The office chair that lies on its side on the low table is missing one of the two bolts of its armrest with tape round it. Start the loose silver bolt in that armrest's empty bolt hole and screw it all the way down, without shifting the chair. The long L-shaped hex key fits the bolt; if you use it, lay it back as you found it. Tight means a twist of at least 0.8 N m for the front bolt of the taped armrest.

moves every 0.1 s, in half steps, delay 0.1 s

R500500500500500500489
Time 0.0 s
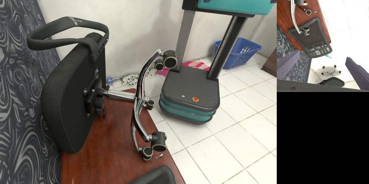C543 R554516336498590456599496489128e567460388

R499520497499492506500
R498552492500480516471
R495586485500468525500
R495608481501460531479
R495620481501454535500
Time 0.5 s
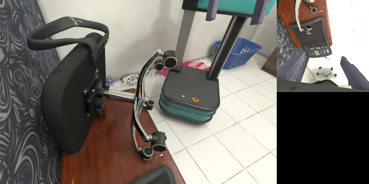C543 R554529334494589455599509505089e569469387

R496622479501452535487
R493622480502450533500
R495622481504450530488
R496622482507450529500
R496622482510450527489
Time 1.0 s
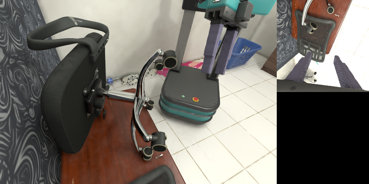C543 R552561329488587453581536547062e572497385

R495624484514448524500
R495624485518446522495
R493624489519444520500
R492624491522444517500
R489624496526444515500
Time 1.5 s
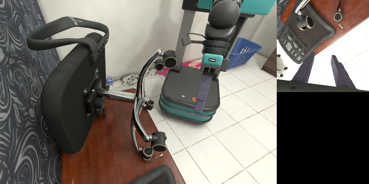C543 R551594325491591459540540582046e568522376

R485622498528444511500
R480618503530444508500
R477614508532444504500
R474612513532444504500
R471608515530444503500
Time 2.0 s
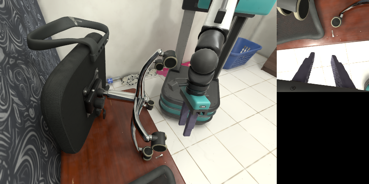C543 R546626325499598482490518598046e559546361

R472592512527452501500
R479566509521466500500
R488536505512482500500
R495512504
R499500502502498501500
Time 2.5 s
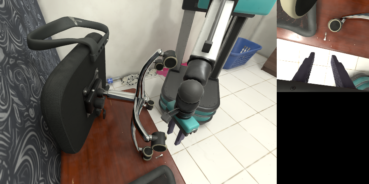C543 R541644328500600500459500591046e551564348

hold
hold
R500502500
R500510500
R500522500e502522501
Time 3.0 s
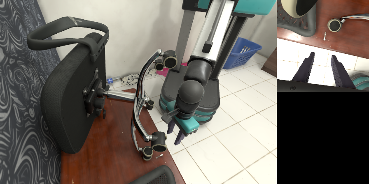C543 R541644328500600500458500591046e551564348

R500528500e500528500
R500536500e502538501
R500540500e502542501
R500536500e500538500
R500538500e502540501
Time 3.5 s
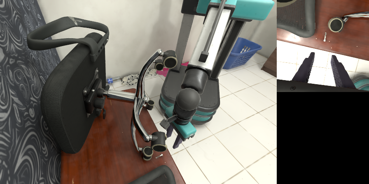C543 R541653328500600500458500591046e551572348

R500540500e499542502
R500544500e500544500
R500542500e500544500
R500544500e502546501
R500544500e500544500
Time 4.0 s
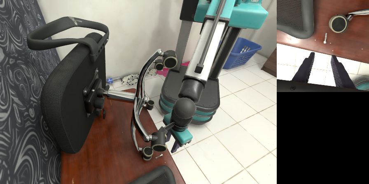C543 R541664328500600500458500591046e551583348

R500544500e500544500
R500538500e500540500
R500528500e502530501
hold
Re499504502
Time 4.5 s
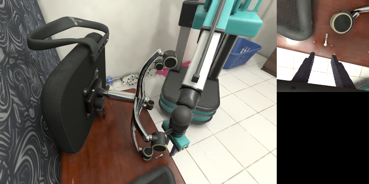C543 R541674328500600500458500591046e551593348

hold
hold
hold
hold
R481526496500502500487
R467546493497502501479
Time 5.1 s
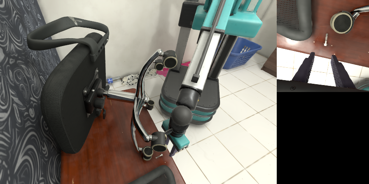C543 R541674328500600500458500591046e551594348

R470550492
R487538495
R497526498
R500516500
R500508500
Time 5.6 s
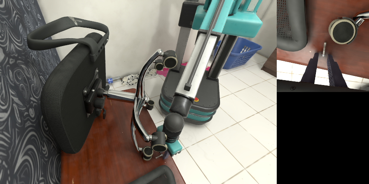C543 R536684326500600499459501591025e547603347

R500506500500500500476
hold
hold
hold
hold
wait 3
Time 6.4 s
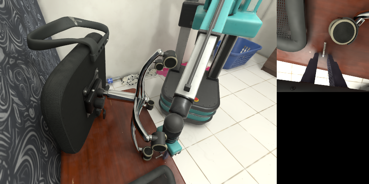C543 R536684326500600500459500591024e547603346

hold
hold
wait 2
R501472498499500502500
R502436501499502506500
R502400508498502512500
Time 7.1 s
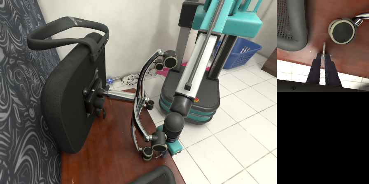C543 R536680326499600499459500591011e547602347

R501384514499502518500
R497376514500504521500
R492374509503506520500
R488374509505506516500
R483374506507508516500
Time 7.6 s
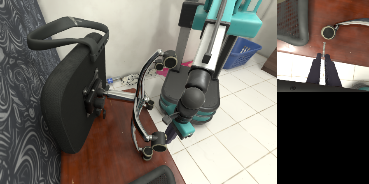C543 R535649329483599499463495593011e556576352

R477376508509508512500
R472378509513510510500
R464380514514512508500
R455384518514512508500
R440394528513514505500
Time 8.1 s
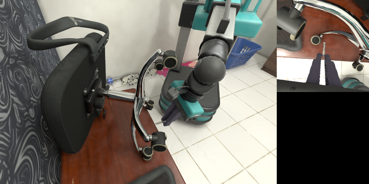C543 R528617332474596510472483594011e557549348

R430404538510516503500
R421418550505518503500
R416428558502518504500
R412438565503520502500
R413446572502520501500
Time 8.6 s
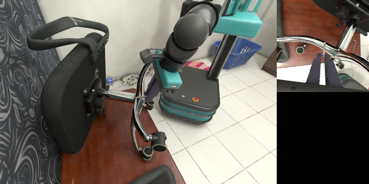C543 R508594344474595519487477596011e542529350

R414450575503522499500
R413452577505522498500
R413454577506522497500
R416458574506522497500
R434466559505518498500
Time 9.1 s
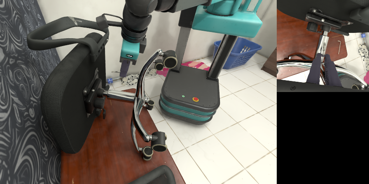C543 R484581363480594527506474596011e517518362

R457478540504512500500
R480490519
hold
hold
R501500498500500500500
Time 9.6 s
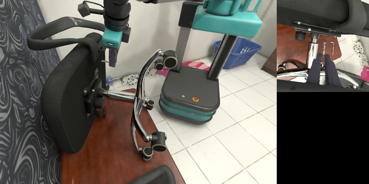C543 R476577370483594531513471595011e506514366

hold
R497502505
R494504519500502500500
R491508532500504500500
R488510541499506502500
R486510545
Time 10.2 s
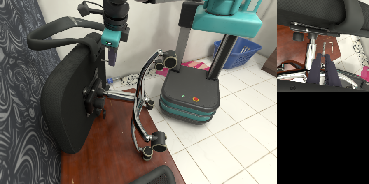C543 R475578374483594531515471595011e505514369

R482510545500504500500
R480508535502504501500
R479504520
R484500507
R492498502
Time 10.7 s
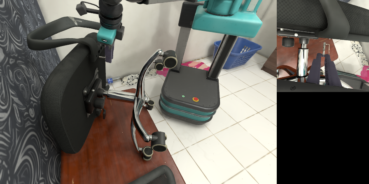C543 R470580383483593532518471594011e501516377

hold
hold
hold
R498500499
R496498500498500499500
R493498501
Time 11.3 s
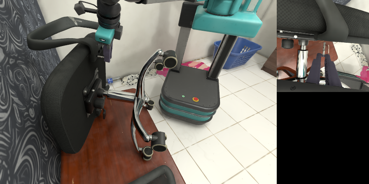C543 R469580383483593532518471594011e500516377

R493498501
R493500501
R490498501
R487498502
R487498502
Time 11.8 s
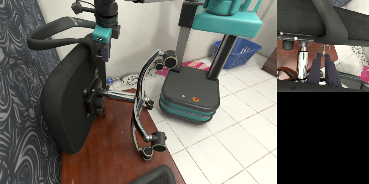C543 R467580383484594531518472594011e497516378

R487500502
R487498502
R490498501
R491498500
R494500499492498502500
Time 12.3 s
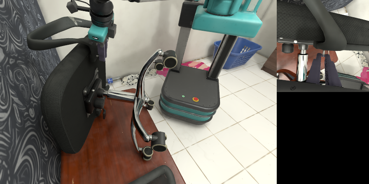C543 R464579384484594531518472594011e494515378

R496500500479498504500
R498500499468496505500
R499500497465496505500
R499500497465496505500
R499500497465496505500
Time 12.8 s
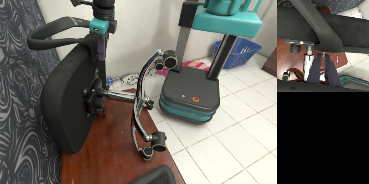C543 R463579383481598511516492598011e496513391

R499500497465496505500
R499500497465496505500
R499500497467496506500
R499500497467498506500
R499498497466498504500
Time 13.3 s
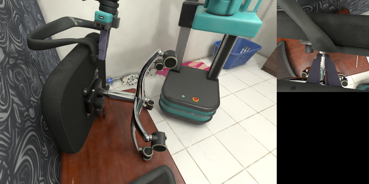C543 R463579383477595478513525596011e500515411

R499498497466496504500
R501498498475498504500
R504498498487500502500
R505500498497500501500
hold
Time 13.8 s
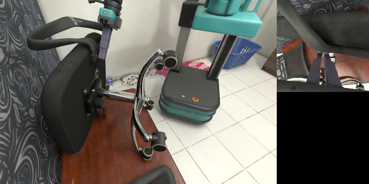C543 R463579382475586455510549587011e503520426

hold
hold
R504500498498498499510
R501498498498498499504
R501500498501500498500
R501500498504500498500
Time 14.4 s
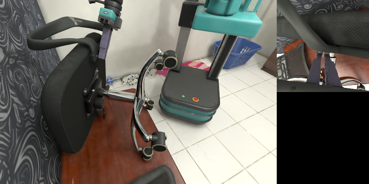C543 R463579382475585454509550586012e503521426

R499502502515498495500
R496500502526498491500
R495498502533498491500
R494498503534498489500
R494498503534498489500
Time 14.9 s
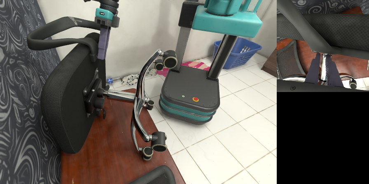C543 R463579383480592468511535593015e498516417

R495498502532500488500
R495496502532500488500
R495496502531498490500
R495496497519498495500
R498502492
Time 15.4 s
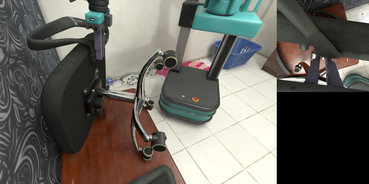C543 R461578383490599497511505599015e489511399

R498516492
R495534493
R495546493
R495546493
R499530502
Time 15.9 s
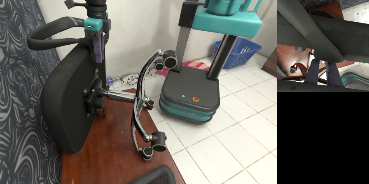C543 R460583383490600500511501599016e488515397

R501512510
R503486511
R503466506
R506456506
R505456503
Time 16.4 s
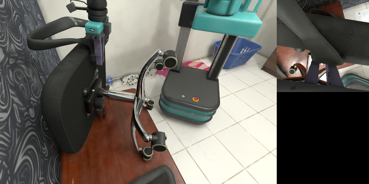C543 R460584384490600499511502599016e488516398

R502472497
R500490488
R498516487
R495534493
R495544493
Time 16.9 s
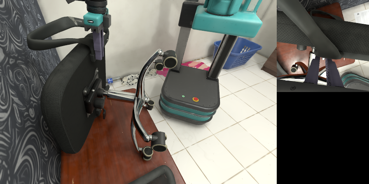C543 R461579383490600500511501599016e488512397

R494544494
R499530502
R501512510
R503486511
R503466506
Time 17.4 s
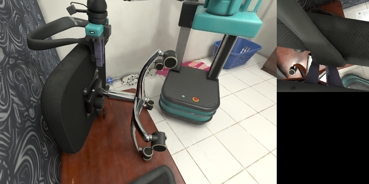C543 R460587384490600499511502599015e488518398

R506456506
R504456505
R502470497
R500488488
R498516487
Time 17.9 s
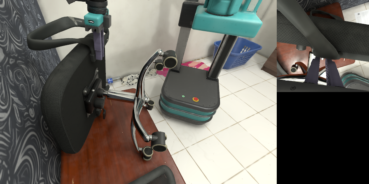C543 R461579384490599499511502599015e489511398

R495536493
R495544493
R494544494
R497530501
R501510510
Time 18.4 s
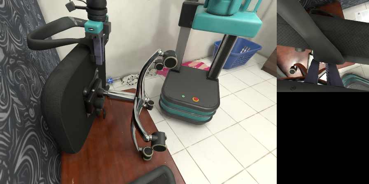C543 R460585383490600500511501599016e488517397

R503486511
R503466506
R504456505
R504456505
R502470497
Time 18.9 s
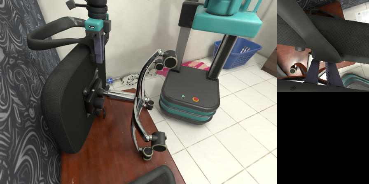C543 R461582384490599499511502599016e489514399

R500488488
R498514487
R495536493
R495544493
R494544494
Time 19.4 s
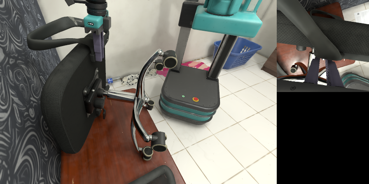C543 R461581383490600500511501599016e488513397

R499530502
R501512510
R503486511
R503466506
R503454506
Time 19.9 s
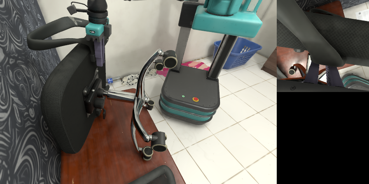C543 R460586384490600499511502599016e488518399

R504456505
R502470497
R500488488
R498514487
R495534493
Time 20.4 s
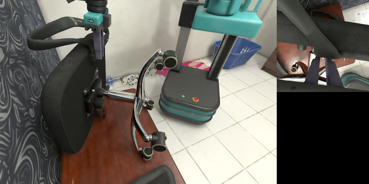C543 R461578383490599499511502599016e489511398

R495546493
R495544493
R499530502
R501510510
R503486511
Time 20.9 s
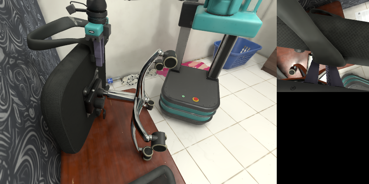C543 R460587383490599499511502599015e488518397

R503466506
R503456506
R506456506
R504470505
hold
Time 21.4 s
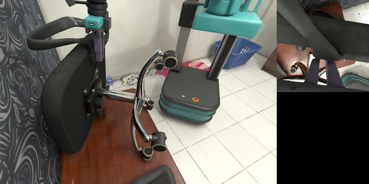C543 R461580384490599499511502599016e489512399

hold
hold
R498500496
R498502487
R496518486
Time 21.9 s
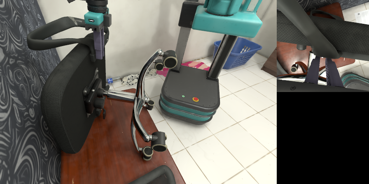C543 R461578384490599499511502599015e489511399

R495534493
R495544493
R495544493
R499530502
R501510510
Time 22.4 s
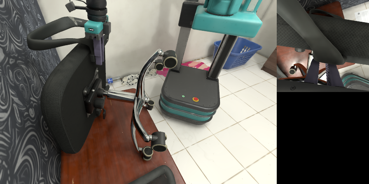C543 R460586383490600500511501599016e488517397

R503486511
R503466506
R503456506
R504454505
R502470497
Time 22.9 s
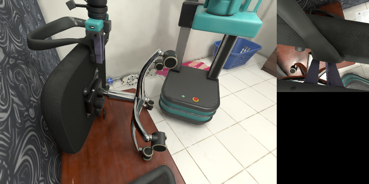C543 R461582384490600499511502599016e488514399

R500490488
R498514487
R496534491
R495544493
R494542494
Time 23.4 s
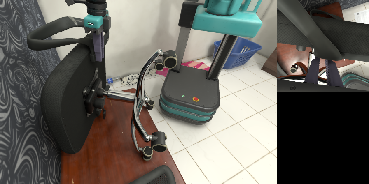C543 R461581383490600500511501599016e488514397

R499530502
R501512510
R503486511
R503466506
R503454506
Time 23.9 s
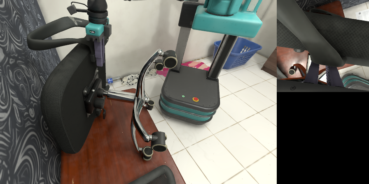C543 R460586384490600499511502599016e488518399

R504456505
R502470497
R500488488
R498514487
R495536493
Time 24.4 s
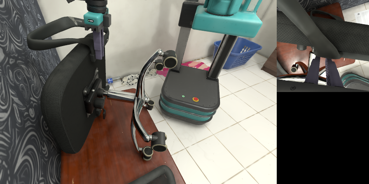C543 R461578383490599499511502599016e489511398

R495544493
R494544494
R499530502
R501510510
R503486511
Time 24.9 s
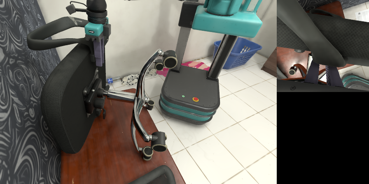C543 R460587383490599499511502599015e488518398

R503466506
R504454505
R504456505
R502472497
R500490488
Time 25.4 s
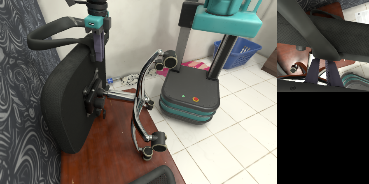C543 R461580384490599499511502599016e489512399

R498514487
R495534493
R495544493
R494544494
R499530502
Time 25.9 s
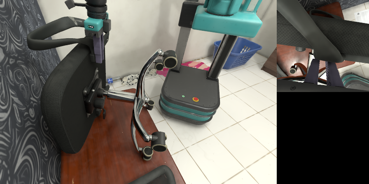C543 R460583383490600500511501599016e488515397

R501510510
R503486511
R503466506
R503456506
R504456505
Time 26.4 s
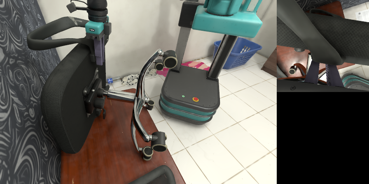C543 R460584384490600499511502599016e488516399

R502470497
R500488488
R498514487
R495534493
R495546493
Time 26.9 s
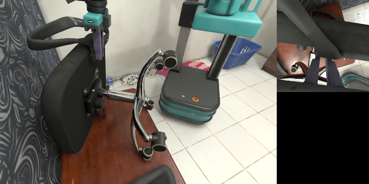C543 R461579383490599500511502599016e488512397

R494544494
R499530502
R501510510
R503486511
R503466506
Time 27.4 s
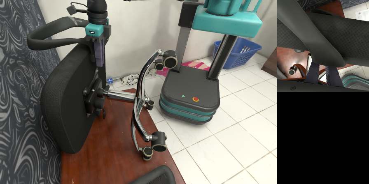C543 R460587384490599499511502599015e488518398

R506456506
R504456505
R502470497
R498488487
R496514486
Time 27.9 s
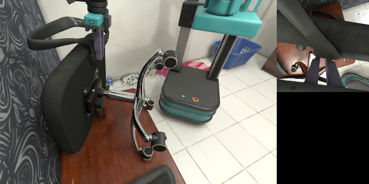C543 R461579384490599499511502599015e489511398

R495534493
R495546493
R497544494
R499530502
R501510510
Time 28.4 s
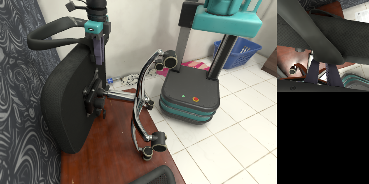C543 R460586383490599500511501599016e488517397

R503486511
R503466506
R503456506
R504456505
R503472506
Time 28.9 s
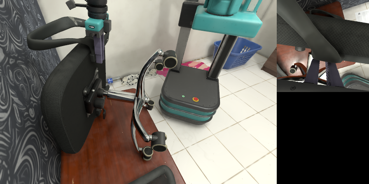C543 R461582384490599499511502599016e489514399

hold
R502496505
hold
hold
R500498496
R498502487
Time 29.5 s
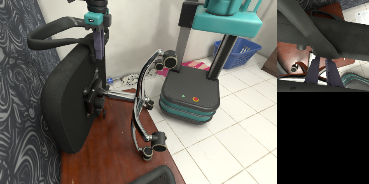C543 R461578384490599498511503599016e489511399

R496516486
R495534493
R495544493
R495544493
R499530502
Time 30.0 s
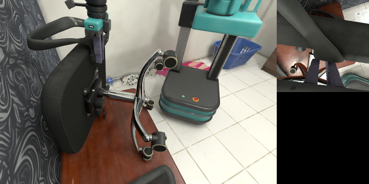C543 R460583383490599500511501599016e488515397

R501510510
R503486511
R503466506
R504456505
R503456502
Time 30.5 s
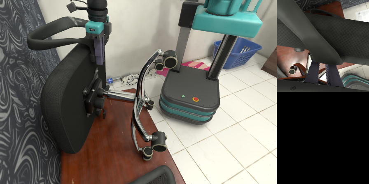C543 R461584384490600499511502599016e488516399

R501470494
R499488486
R496514486
R497534494
R494544494
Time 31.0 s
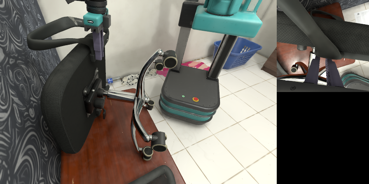C543 R461579383490600500511502599016e488512397

R496546495
R498532503
R500512512
R502486513
R505466507
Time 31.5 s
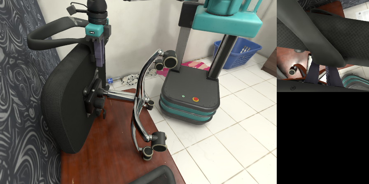C543 R460587384490599499511502599015e488518398

R505454503
R505454503
R502472504
hold
hold
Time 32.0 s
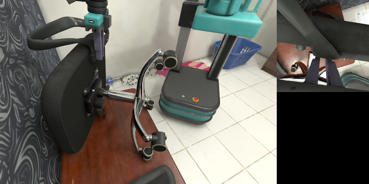C543 R461579384490600499511502599015e489511399

hold
R520498505504490505500
R540500507506476510506
R548518520507460516500
R541538530507446520509
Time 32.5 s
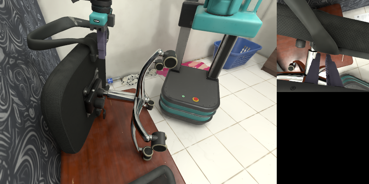C543 R465578385487599500503501600015e495511399

R533550535509440521500
R526550535509440521500
R521550535509440521500
R517550535509440521503
R514550536510440519500
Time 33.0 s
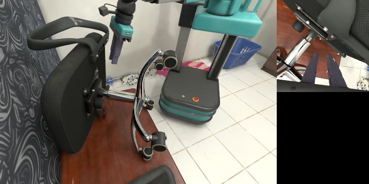C543 R473590394469595494454490588024e515524412

R512552536511438518500
R512552536512438516500
R510554535512438516504
R510554535513438514500
R510556535515438511500
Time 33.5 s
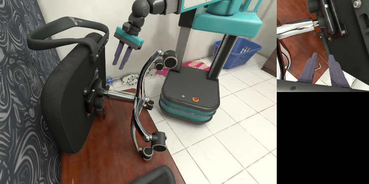C543 R476604403460590483417473549031e525538428

R510558535516438509500
R510562535517438507503
R510564535518438505500
R510566535519438504500
R512572532520438502500
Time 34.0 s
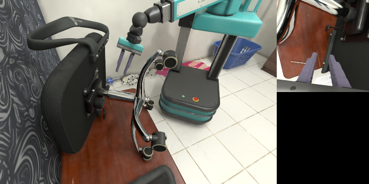C543 R478620413466590473407463494034e524551442

R514576528522438501500
R515582527522438501500
R517586526523438499500
R517590526524438498500
R516592525525440496500
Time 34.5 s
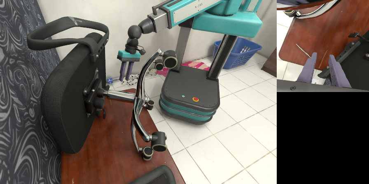C543 R482640421479595475427468439034e518566446

R511592525526440494500
R509592524525440493500
R505590524524442491500
R501586523525444489500
R496568519519456490500
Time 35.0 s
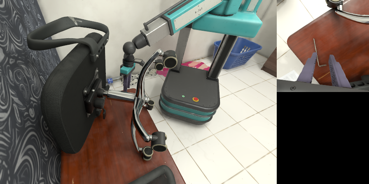C543 R484665427494599490470488405034e510584443

R496544511513470494500
R499520506506486497500
hold
R500500500500500500500
R500498500
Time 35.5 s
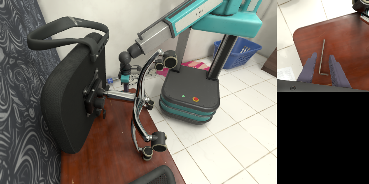C543 R484675430500600500493500400034e504594439

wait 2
R497520501500500500489
R496538502500500500483
R496542502
R499532502
R500520500
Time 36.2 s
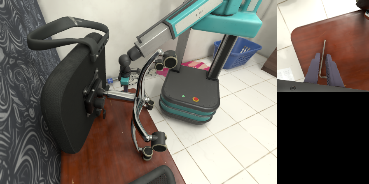C543 R483681430500600500493500400017e503599439

R500512500
hold
hold
R500502500500500500483
hold
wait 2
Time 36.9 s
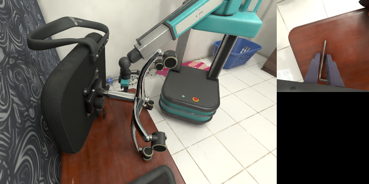C543 R483684430500600500493500400017e503601439

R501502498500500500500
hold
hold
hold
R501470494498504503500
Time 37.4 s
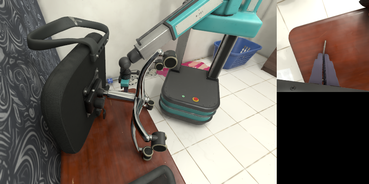C543 R483684431500600500493500400004e503601439

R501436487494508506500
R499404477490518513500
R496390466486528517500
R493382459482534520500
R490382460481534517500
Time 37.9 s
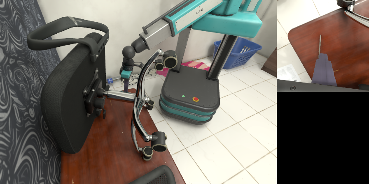C543 R483663425489599492478490403000e510586439

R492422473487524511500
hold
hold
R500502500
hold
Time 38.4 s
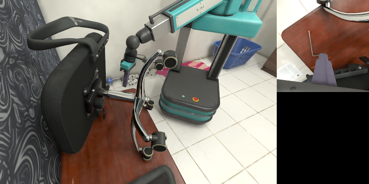C543 R482650420481597487466481408000e516573439

R501506503501498498519
R509534512506490494500
R515564522511480488535
R517592530515472481500
R514602531518470480500
R503584523514478483500
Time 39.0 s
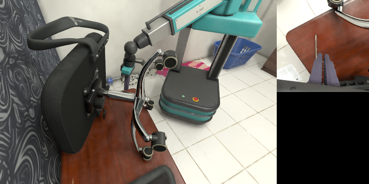C543 R484662424491599492477490403017e512582439

R496554511511488488500
R494526506
hold
R500500500500500500500
hold
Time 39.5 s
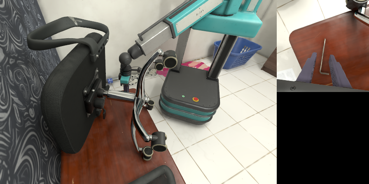C543 R484675428500600500487500401035e505594436

R500500500500500500488
R500510500
R501530498500500500482
R499540497
R499536497
R500526500
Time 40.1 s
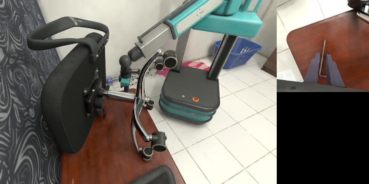C543 R484680427500600500487500401017e504598436

R500516500
hold
R500502500
R500502500500500500483
hold
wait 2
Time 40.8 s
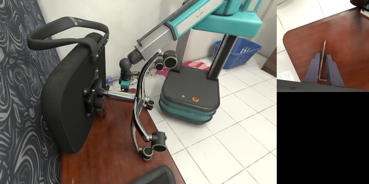C543 R484684427500600500487500401017e504601436

hold
hold
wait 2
R500470496497502501500
R497434489494508506500
R493402480488518514500
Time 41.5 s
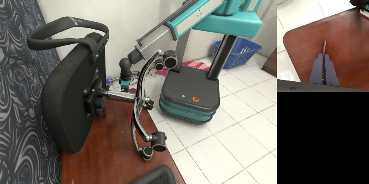C543 R484682427500600499487499401004e504600436

R491390472482528520500
R487382467479532520500
R483380465480534519500
R484382463481534517500
R486384460482534515500
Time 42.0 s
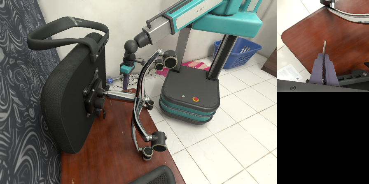C543 R481654420483598487465481408004e514575439

R486386455484536512500
R489388450486540508500
R495394444490542506500
R499398437492544502500
R502402432495544497500
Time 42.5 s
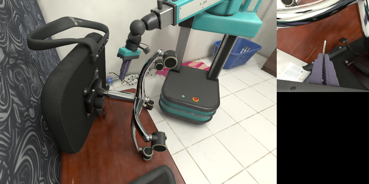C543 R479624408468593483439466428004e522553432

R501406429499546493500
R500412424502546488500
R499416421504546484500
R493424423505542482500
R488432424506538481500
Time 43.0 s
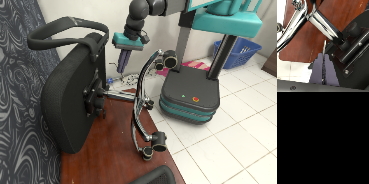C543 R480599389471596496413472459004e520531407

R481438427506534481500
R475444431506530481500
R470450439505526482500
R464464461504518489500
R469480482503510495500
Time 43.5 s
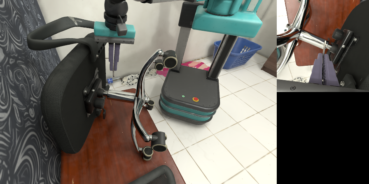C543 R475583370488599509402489486004e502515380

R481494496
hold
R499500502
hold
hold
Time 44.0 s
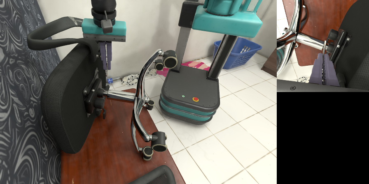C543 R471581368491599511401492490004e496513377

R495498497
R491498495498500499500
R490498494
R493498496
R494498499
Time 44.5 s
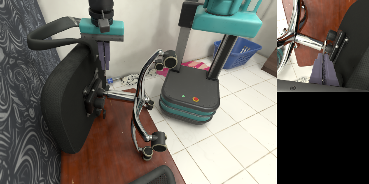C543 R469580367491599510401492491004e494513376

R493498501
R495500502
R496502502
R496504502
R496504502
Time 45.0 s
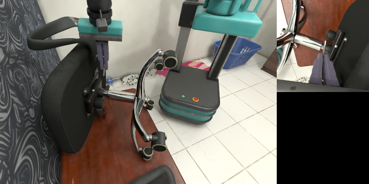C543 R468580367491599510401492491004e493513376

hold
R499498502
hold
R498498503
R493498501502506501500
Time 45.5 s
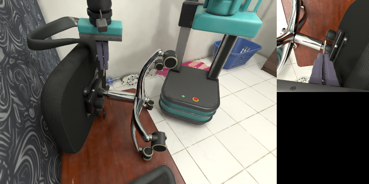C543 R468581367492599510401492491004e493513377

R487498495499518502500
R483498493498526503500
R481498494498528503500
R482498495498522503500
hold
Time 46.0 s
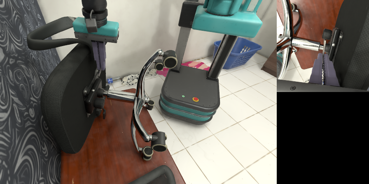C543 R465580366493599510401492507005e490513375

R490498497
R489500499
hold
hold
R490492497491504504500
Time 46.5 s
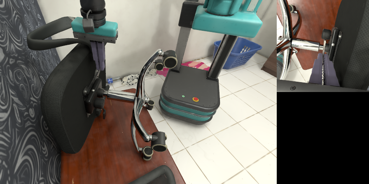C543 R465580366493599510401492509005e489513375

R490486497483502506500
R492482498480502507500
R492480498479502509500
R491478500478502506500
R491476500480502507500
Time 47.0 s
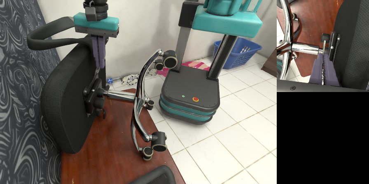C543 R465578366491600496401492509005e490511383

R491482500487504506500
hold
R489488499
hold
hold
R491484500493504505500
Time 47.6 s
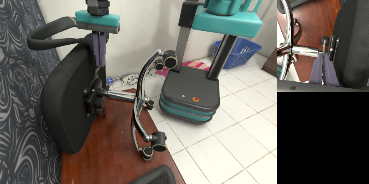C543 R465577366491599490401492509005e492510388

R490478501487504506500
R490476501484504505500
R490476501485504505500
R490478501
hold
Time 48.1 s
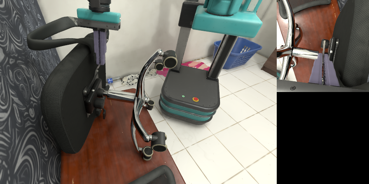C543 R466575366491598481401492508005e492509394

hold
R489488499
R489494499500506504500
R490498497502506504500
R492498498
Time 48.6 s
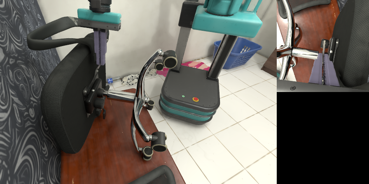C543 R466576366490598482401491508005e493509394

R496498495499506502500
R504500498498506503500
R523512508498500508500
R543526522497494510500
R551550547499486513500
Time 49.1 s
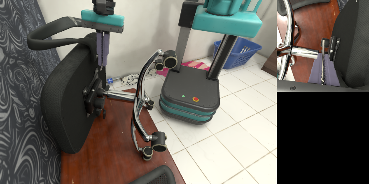C543 R468577367486598483401487506005e496511393

R544566569503474520500
R535576580505466524500
R530580581504462525500
R519584580505458524500
R511588578508454523500
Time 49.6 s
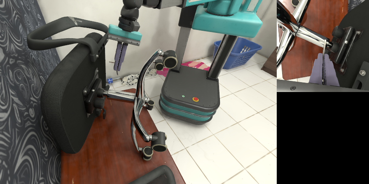C543 R478596386473594479407469480004e516527413

R506592575510452519500
R503596571512450516500
R501600567512450511500
R502604565515452506500
R507606561517454503500
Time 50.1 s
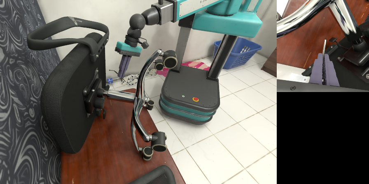C543 R478622405470592473430460441004e522550433

R511610554521454500500
R515612550523456497500
R517614547523458492500
R518616545524458491500
R516616544526458487500
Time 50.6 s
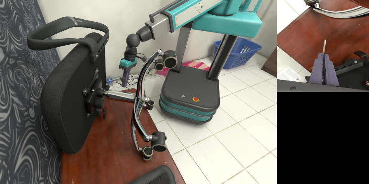C543 R481651419482596480460474412004e516572441

R512616544525458484500
R508612543524460482500
R504590534521468484500
R502560524516478488500
R502528513508488493500
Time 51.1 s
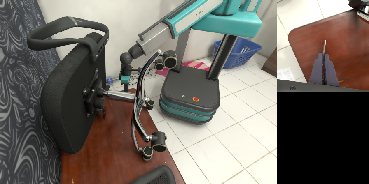C543 R483679429499600497490497401004e505595440

R500508504
hold
hold
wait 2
R497510501
R496518502502502501500
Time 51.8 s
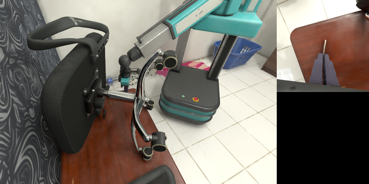C543 R483681430501600500494500400004e503599439

R498516503
R500510500500500500518
hold
hold
hold
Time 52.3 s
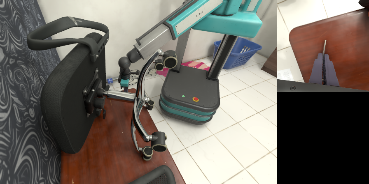C543 R483684431501600500493500400004e503601439

hold
hold
hold
hold
R497474501499500506506
R492444502497500514537
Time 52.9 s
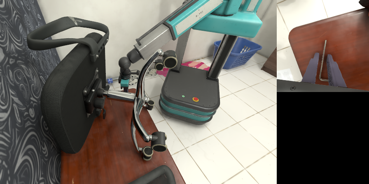C543 R483684430500600500493500400022e503601439

R485418503490500529500
R475408504484500539540
R467402506482500545540
R459398507481500549540
R458394506481500549540
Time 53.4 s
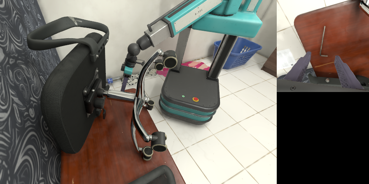C543 R477661431470595488495486401076e517585446

R459396507482500547540
R465418505485500538522
R476444505491500527500
R487472502496500516500
R496490500
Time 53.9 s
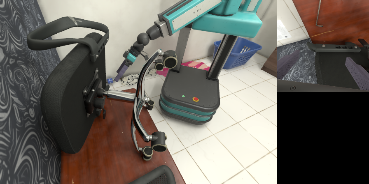C543 R469640433441577476503473404128e530575456

hold
hold
hold
hold
hold
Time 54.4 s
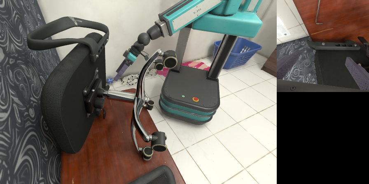C543 R468640433440577476503472404128e531575457

hold
hold
hold
hold
hold
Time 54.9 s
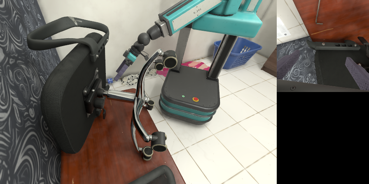C543 R468640433440577476503472404128e531575457

done
